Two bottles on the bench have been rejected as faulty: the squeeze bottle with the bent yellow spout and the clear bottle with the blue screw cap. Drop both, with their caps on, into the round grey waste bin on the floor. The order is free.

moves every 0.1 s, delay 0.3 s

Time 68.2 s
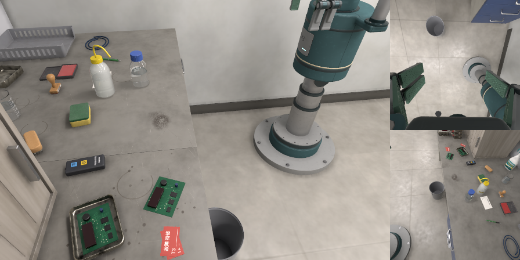C542 R587567460500600500488500599164e660403567

hold
R489502503
R471506508
R457509511
R451509513
R448510514
R446510514
R447510514
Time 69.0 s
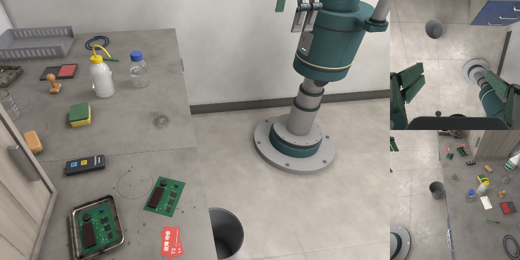C542 R573570464501600499488501599164e656404563

R447510515501500502487
R447510514
R446511514501500502486
R447510514
R447510514501500503487
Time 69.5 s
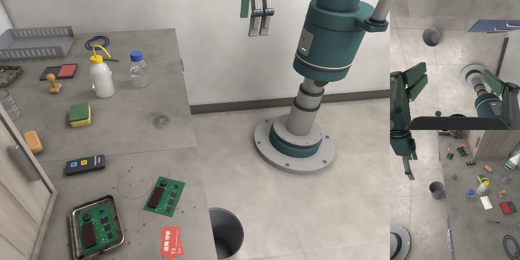C542 R544576472502600499488501599151e641408555

R447510514
R447510514501500502487
R446510514
R446510514501501502488
R447510514
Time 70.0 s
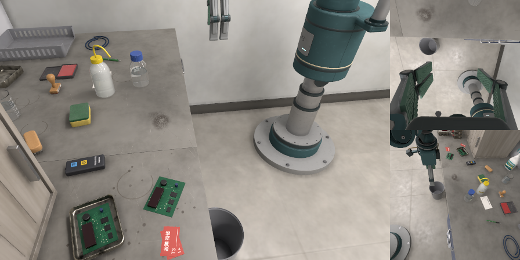C542 R515581480502600499488501599123e622414550

R447510514500500502487
R447510515
R447510515501500503496
R447510513
R446511513
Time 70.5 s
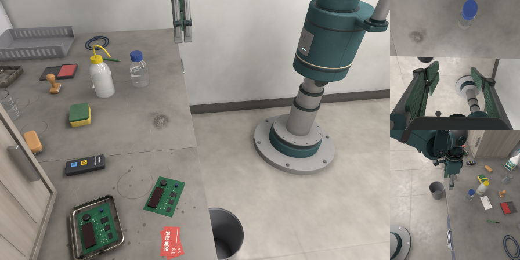C542 R486587487502600499488501599092e603423547

R446512514500500502500
R448511514
R452511512
R458510510
R472507507
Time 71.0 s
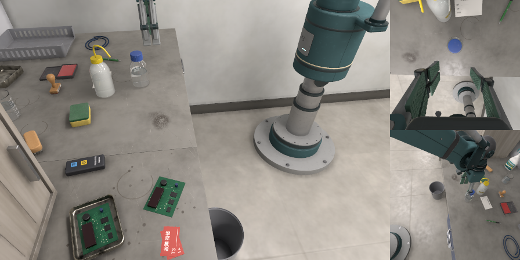C542 R457593495502600500488500599090e583436546

R488502503
hold
hold
R500501497
R502507486
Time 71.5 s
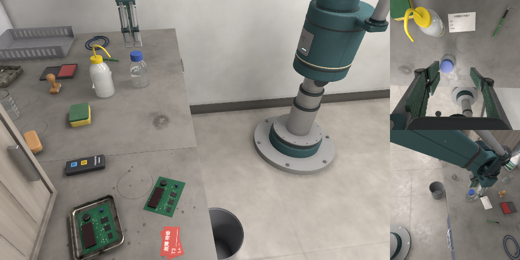C542 R441596499501600500488500599090e572446546

R503515477500500501489
R502524482
R501530493500500500482
R500528498
R500520500
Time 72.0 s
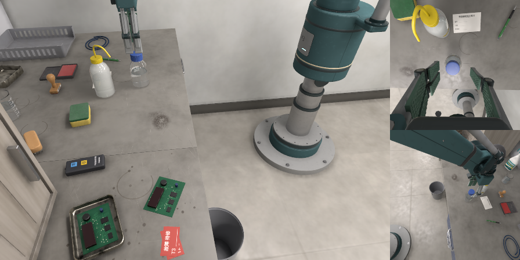C542 R442601493499600500488500599090e571447543

R500511500
hold
hold
R500500500500500500460
R500500500500500500460
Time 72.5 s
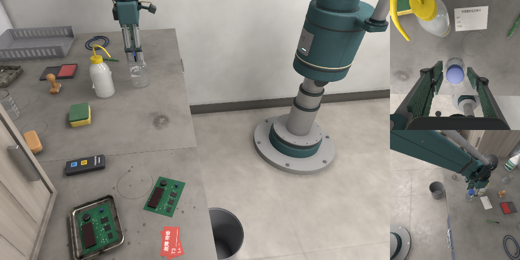C542 R442612492499600500488500599072e567453541

R500500500500500500460
R500500500500500500460
R500500500500500500460
R500500500500500500490
R500498500500500500490
R500487500500500500490
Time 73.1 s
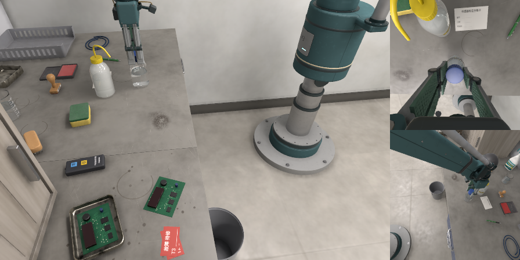C542 R442612492499600500488500599044e567453541

R500474500
R501462500
R500460500
R501473500
R500491500
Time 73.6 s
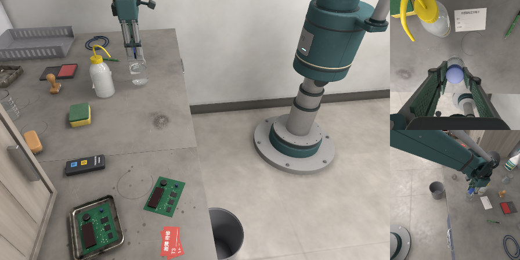C542 R442607492500600500488500599044e569451541

hold
hold
hold
R517498492
R535496482
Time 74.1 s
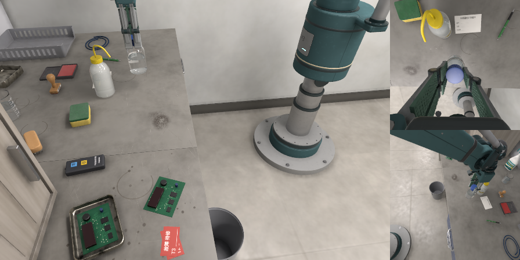C542 R442596492499600500488500599044e573446543

R546493477
R549494476500500500500
R550494475
R550494475
R549496475499500498500
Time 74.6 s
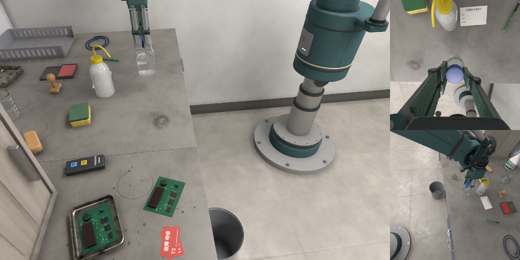C542 R455595485498600500488500599044e581439541

R549497474
R548499473
R549501472
R547504471499500499500
R546507470
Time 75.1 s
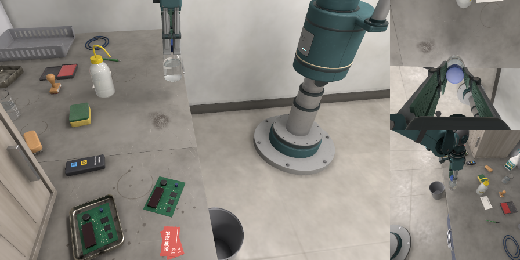C542 R482593472497600499488500599044e597429538

R543511468
R541515466499500498500
R538520465498500499500
R534524464
R529528463
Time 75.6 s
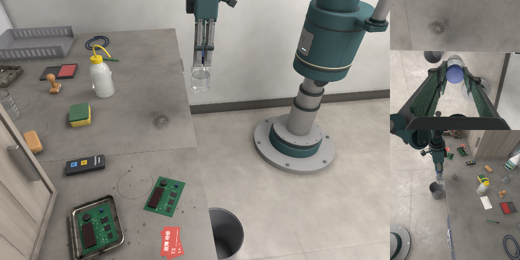C542 R508597455496600499488501599044e608426532

R525532463
R521535464
R518537465498499499500
R514539466498499500500
R511540466
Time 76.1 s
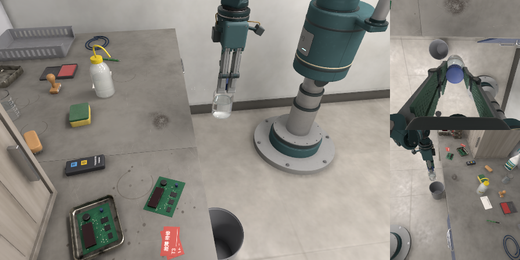C542 R526612436496600498488502599044e608432518

R508542466
R506543468
R505544469498500500500
R504544470
R504544470
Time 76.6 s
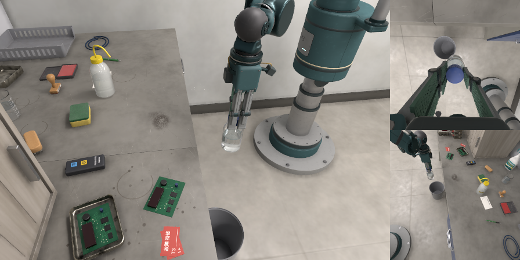C542 R534635417496600497488503599044e603447499

R503544471499500500500
R502545473
R502545474
R503540478
R503532482
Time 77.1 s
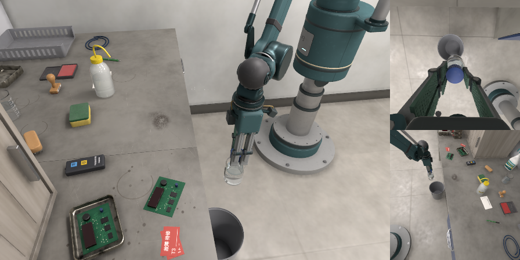C542 R536661400496600496488504599044e597469482

R502516490
R501503497
hold
hold
hold
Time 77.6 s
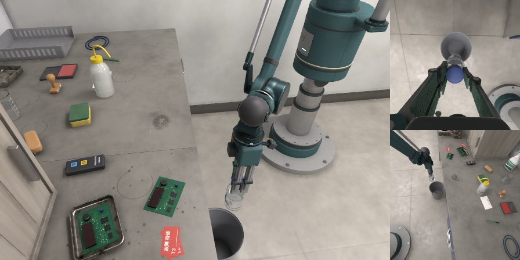C542 R537681389496600496488504599044e594488471

R500499500
hold
R500502500e500502500
R500507500e500507501
R500513500e500513501
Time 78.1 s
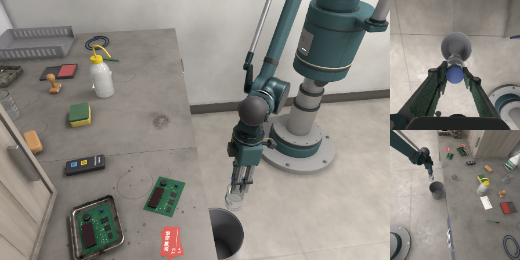C542 R537681389496600495488505599044e594488471

R500517500e501517501
R500520500e500519500
R501517500e500517500
R500516500e501516501
R500515500e500516501
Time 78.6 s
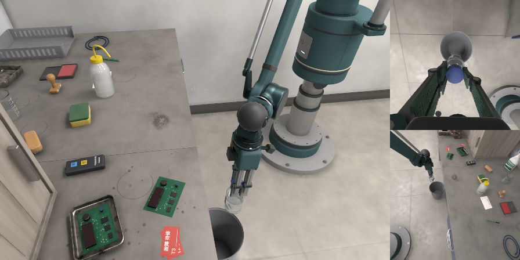C542 R537687389496600495488505599044e594493471

R500517500e500517501
R500517501e500517501
R500515500e501515501
R500512500e501513501
R500514500e501515501
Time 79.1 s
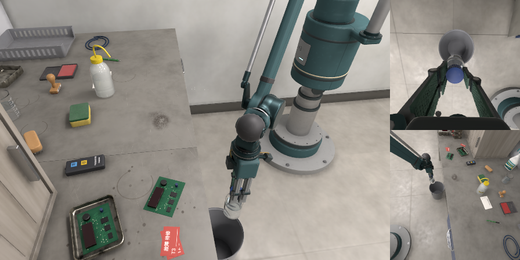C542 R537697389496600495488505599044e594504471

R500517500e501518501
R500519500e501519501
R500517500e501518500
R500519500e500519501
R501518500e500518501
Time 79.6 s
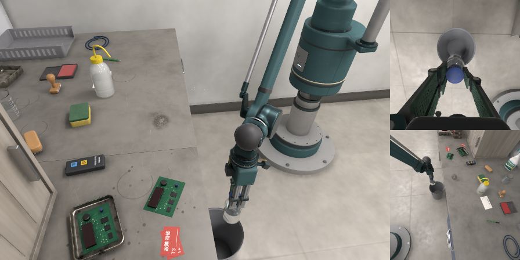C542 R537707389496600495488505599044e594513471

R500516500e501516501
R500515500e501516501
R500517500e500517501
R500516501e500516501
R500514500e500515502
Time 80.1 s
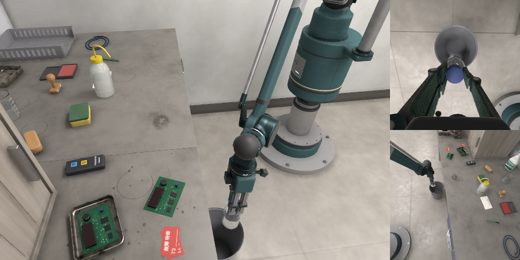C542 R537717389496600495488505599044e594524471

R500509500e502511503
R500504500e502506502
hold
hold
hold
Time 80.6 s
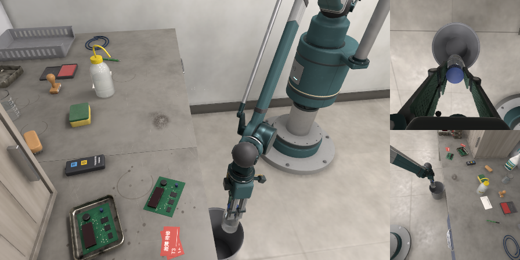C542 R537726389496600495488504599044e594533471

hold
hold
R499517501
R497537502499500500500
R496549502
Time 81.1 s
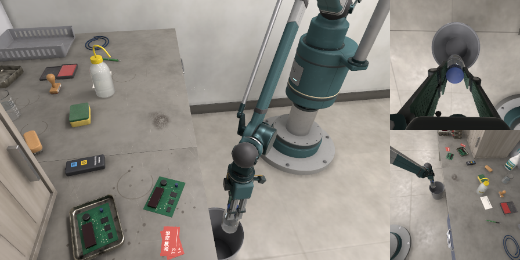C542 R537726389496600495488505599044e594533471

R498550501
R499552500
R499551500
R500550501
R500548501
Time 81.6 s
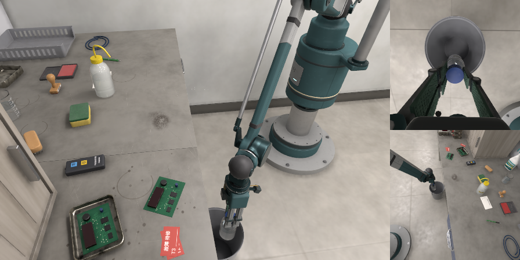C542 R536746390496600494488506599044e590549467

R500540500
R500531500500500500521
R500517500
R500505500
hold
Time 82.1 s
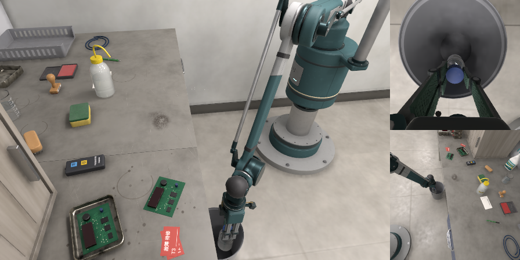C542 R536774390496600494488505599044e586574462

hold
hold
hold
hold
hold
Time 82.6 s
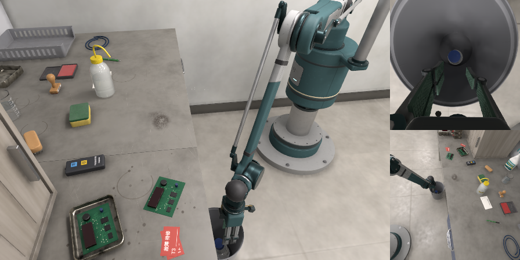C542 R536778390496600494488505599065e586578461

hold
hold
R500482500
R500463500
R500451500
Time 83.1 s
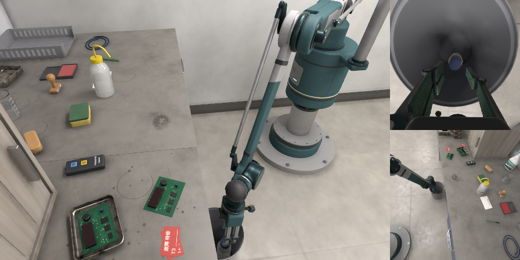C542 R536778390496600494488505599065e586578461

R500449500
R501446502
R501447504
R501448508500501500500
R502448510
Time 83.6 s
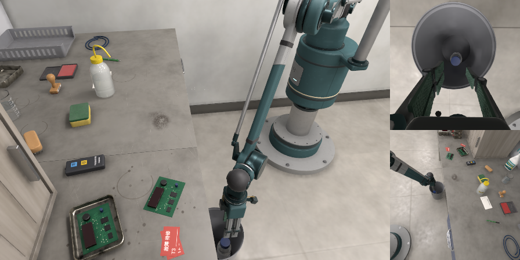C542 R536759390496600494488505599066e588560464

R503448512
R503448514501501500500
R502449517501502499500
R502450518
R502450519
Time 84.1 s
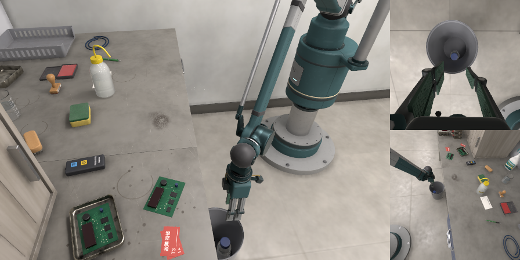C542 R537729394496600494489505599065e593533472

R502450520501501500503
R500451520501502500500
R499451521501502500508
R498452523
R496452523500501499509
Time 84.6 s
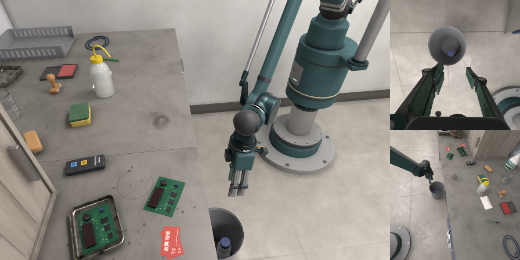C542 R538701404496600495491505599065e599509486

R494452523501502499500
R493452524501502500504
R490453525
R488454525501502500505
R486455524
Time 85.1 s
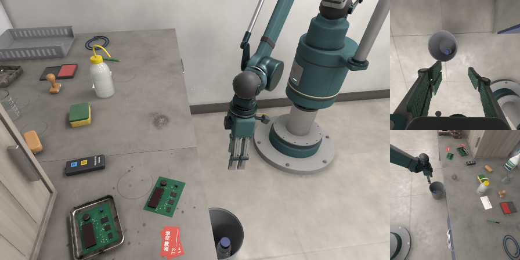C542 R537674416497600496494504600078e606488502

R483456525501502500500
R479457525
R477459525501501500500
R474461525501502500500
R471462524501502500503
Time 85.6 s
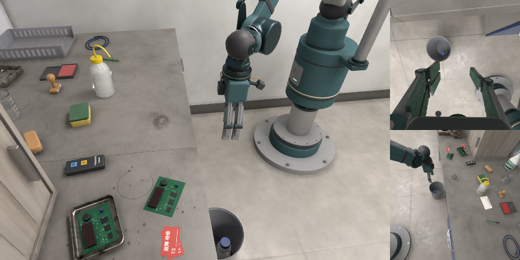C542 R530648430498600497497503600087e613474520

R468464523
R465465523501502501500
R462468522
R460469521501502501500
R457472521
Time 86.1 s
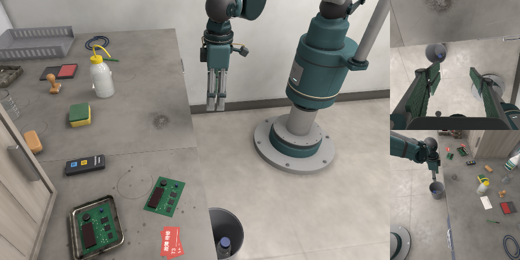C542 R516626443499600498500502600087e616467533

R456474520501502501500
R454476519
R453477517500501501500
R452479517500502501500
R452480517
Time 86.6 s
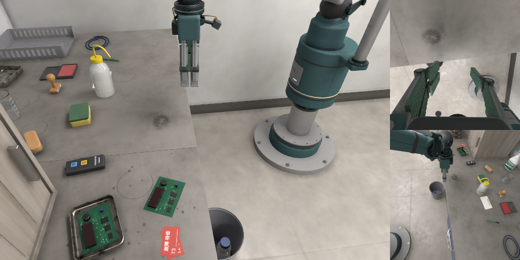C542 R494609455500600499503501600090e612467540

R450482516501501502500
R449483515501501502500
R449484514501502502500
R449485515
R449487514500501501500
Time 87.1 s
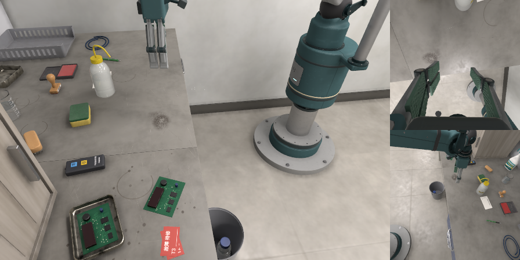C542 R468597464501600499506501600090e600472541

R448487514
R448487513500501502500
R448487513
R448488512
R449488512
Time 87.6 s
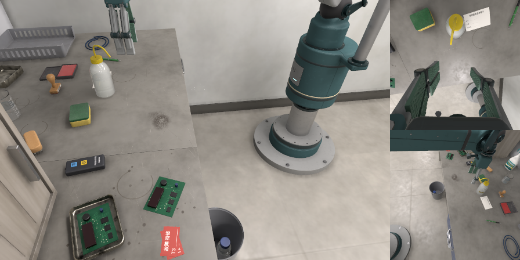C542 R440589472502600500508500600090e582485540

R454489511
R463492509
R479496506
hold
hold
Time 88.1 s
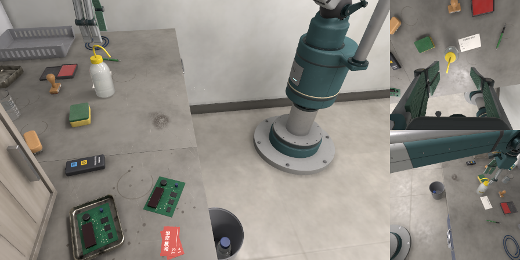C542 R414581478502600500509500600090e562505538

hold
hold
R499500500
R500504494
R503512484
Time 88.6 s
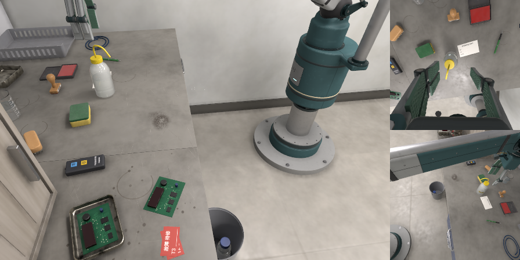C542 R408580480500600500509500600090e559509538

R504523482501500501491
R502533490
R500535497500500500485
R499532500
R500526500500500499482
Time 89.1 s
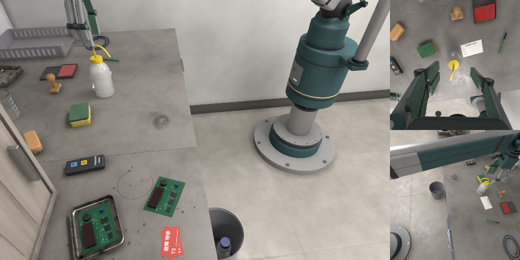C542 R409586474499600500509500600090e559510536

R500521500
R500513500
hold
R500500500
hold
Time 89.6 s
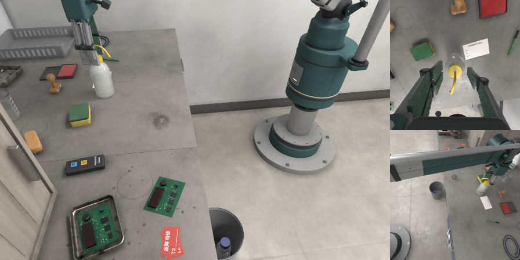C542 R409602474499600501509500600072e558511535

R500500500500500500460
R500500500500500500460
R500500500500500500460
hold
hold
R500500500500500500460
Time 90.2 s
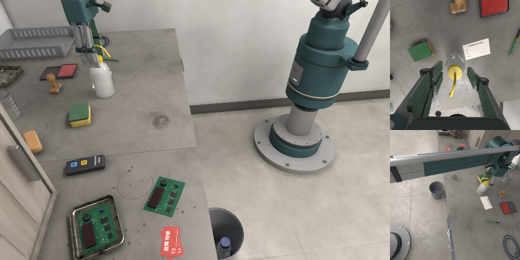C542 R409603474500600501509500600072e558512535

R500500500500500500460
hold
R500493500
R500481500
R501468500
R501460500
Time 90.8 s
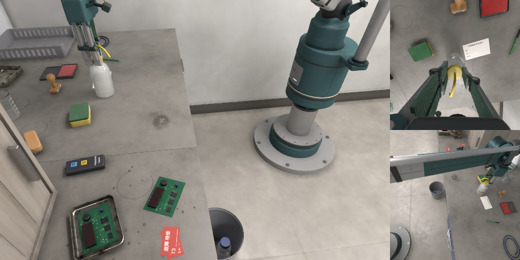C542 R409603474500600501509499600040e558512535

R500466500
R500483500
hold
hold
hold
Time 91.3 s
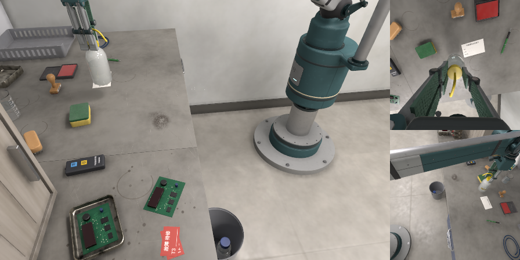C542 R409588474500600501509499600040e559511535

hold
R518497496
R537495492
R550491490500499501500
R552492490
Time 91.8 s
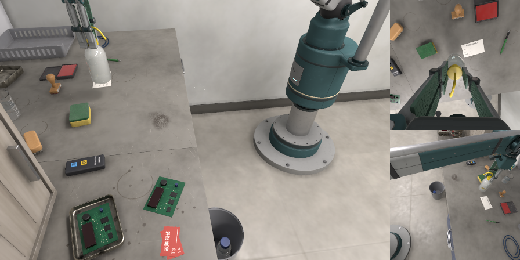C542 R409587474500600501509499600040e559510535

R553491490501498499500
R552492489501497498500
R553491490501498498500
R553492489500498498500
R553493489500497499500
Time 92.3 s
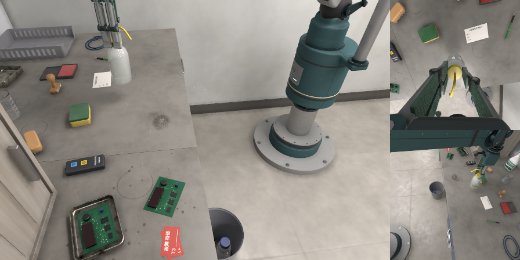C542 R435585468497600500507500600040e581486538

R553494488500497499500
R554495488501497499500
R553497487501497499500
R553499486501497499500
R552501486500497499500
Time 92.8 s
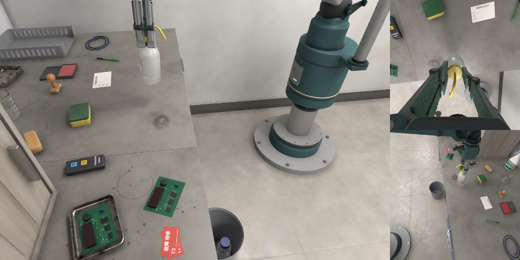C542 R464582462495600500502500600040e603470542

R552504485500497499500
R551508484500497499500
R549513482500497499500
R547517481500497499500
R544522480500497499500
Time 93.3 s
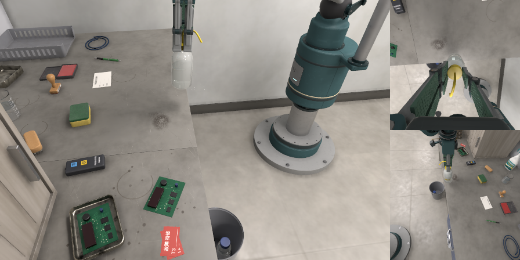C542 R493583455493600501496499600040e622461546

R542526480500496499500
R537531480500496499500
R533535479500497499500
R529539478500497499500
R525541478500497499500
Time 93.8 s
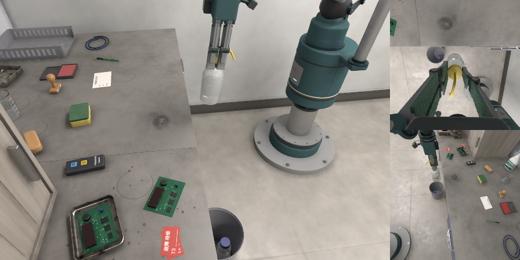C542 R519594445491600501490498599040e632457545

R520544478499496500500
R516546479499496500500
R512546480500497500500
R510547480500497500500
R507548481500497500500
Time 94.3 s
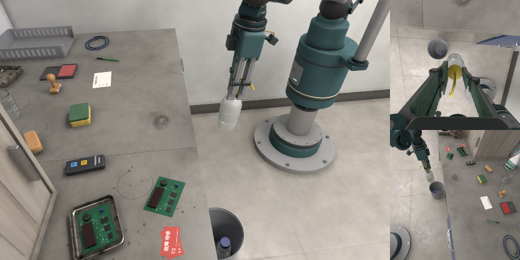C542 R534617433490600500484498599040e630461535

R504548481499497500500
R502548481500497500500
R500548481500497500500
R498549481500497500500
R496548481499497501500
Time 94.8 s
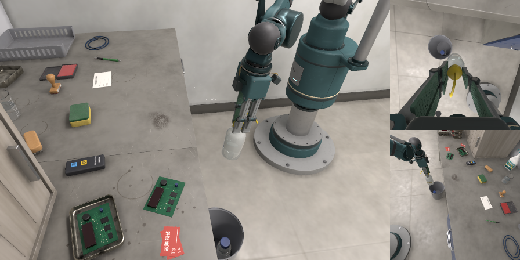C542 R539645423489599500478498597040e621472518

R494548481499497501500
R492547481
R489547481500498500500
R488546481500497501500
R485546480
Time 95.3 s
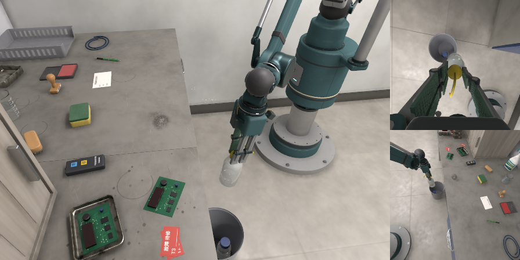C542 R537673412487599499472497596040e610489499

R483544479499498501500
R480543480
R478540480
R478535481
R481526484
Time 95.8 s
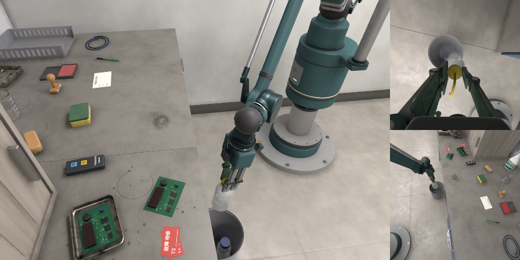C542 R530700401487599499468497595040e599511483

R489513491
R496502497
R500497500
hold
hold
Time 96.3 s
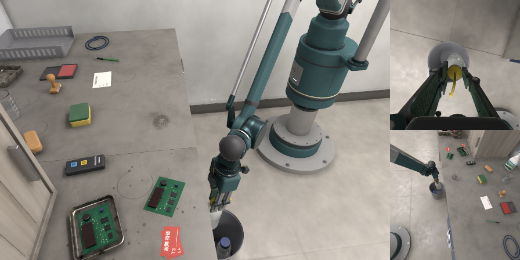C542 R519718392487599499468497595040e591530475

hold
R502515501
R503533502
R502544502
R502546502501500500500
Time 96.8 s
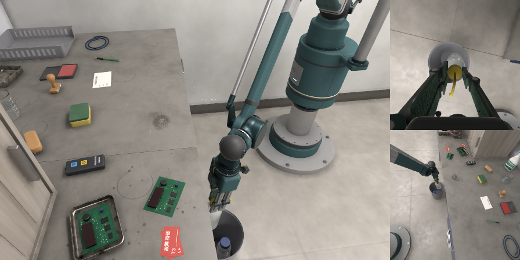C542 R519717392486599498468498595040e591529476

R502548502
R501548501
R500547500
R500547500
R500545500
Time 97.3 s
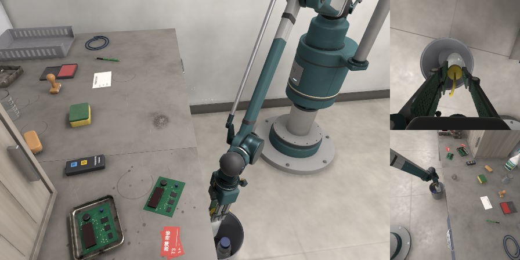C542 R520741393486599499468497595040e587548469

R500542500
R500535500
R500528500500500500525
R500515500
R500505500
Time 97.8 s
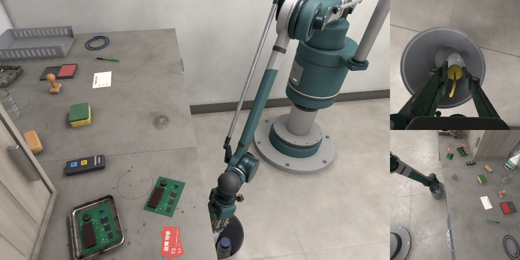C542 R520767393486599499468497595040e583571465

hold
hold
hold
hold
hold
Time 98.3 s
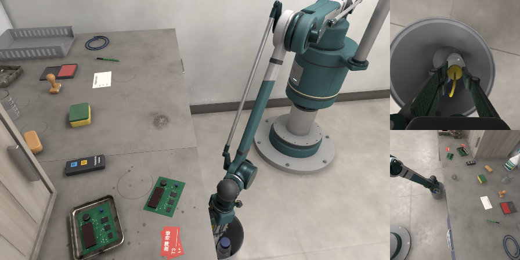C542 R520776393486599499468497595046e583579464

hold
hold
hold
hold
R500484500
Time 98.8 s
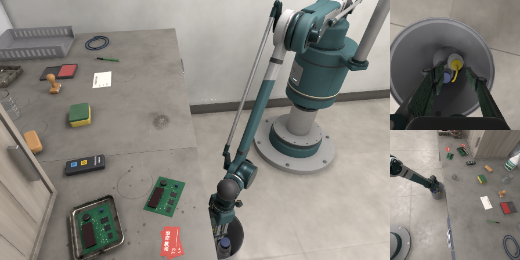C542 R520775393486599499468497595065e583578464

R501468500
R501457501
R501456500500500500510
R502453500
R504453500500500500523
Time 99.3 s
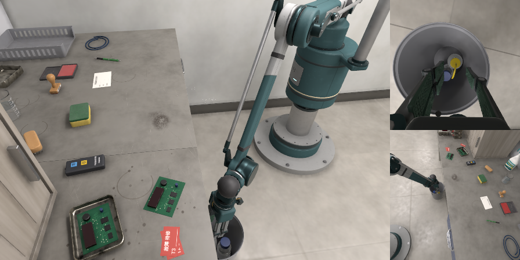C542 R521768393486599499468497595065e583572464

R506453501
R506454501500500500531
R506453501
R506454500500500500510
R506458500
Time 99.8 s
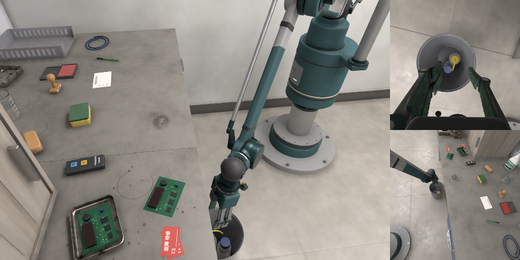C542 R522743393486599498468497595087e587548469

R505465501
R503480501
R501494500
hold
hold
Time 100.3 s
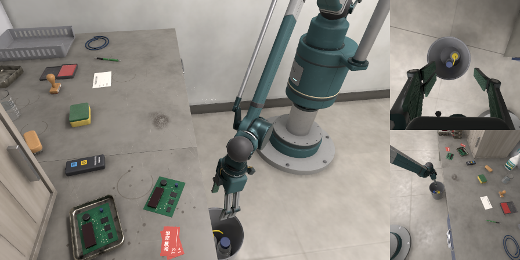C542 R526719394486599498468497595110e593528475

hold
hold
hold
hold
hold
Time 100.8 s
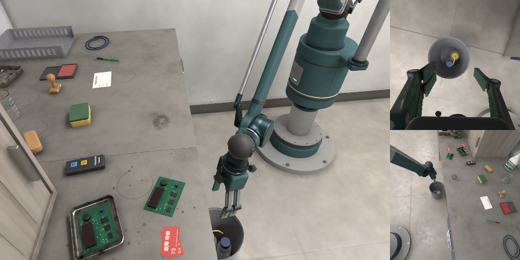C542 R526717394486599498468497595110e594527475

hold
hold
hold
hold
hold
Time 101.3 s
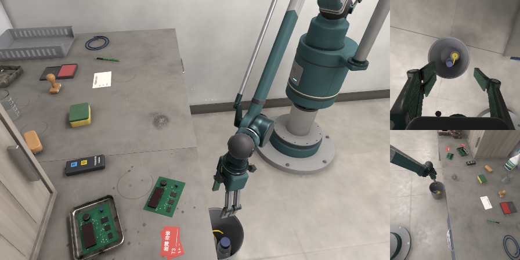C542 R526717394486599498468497595110e594527475

done
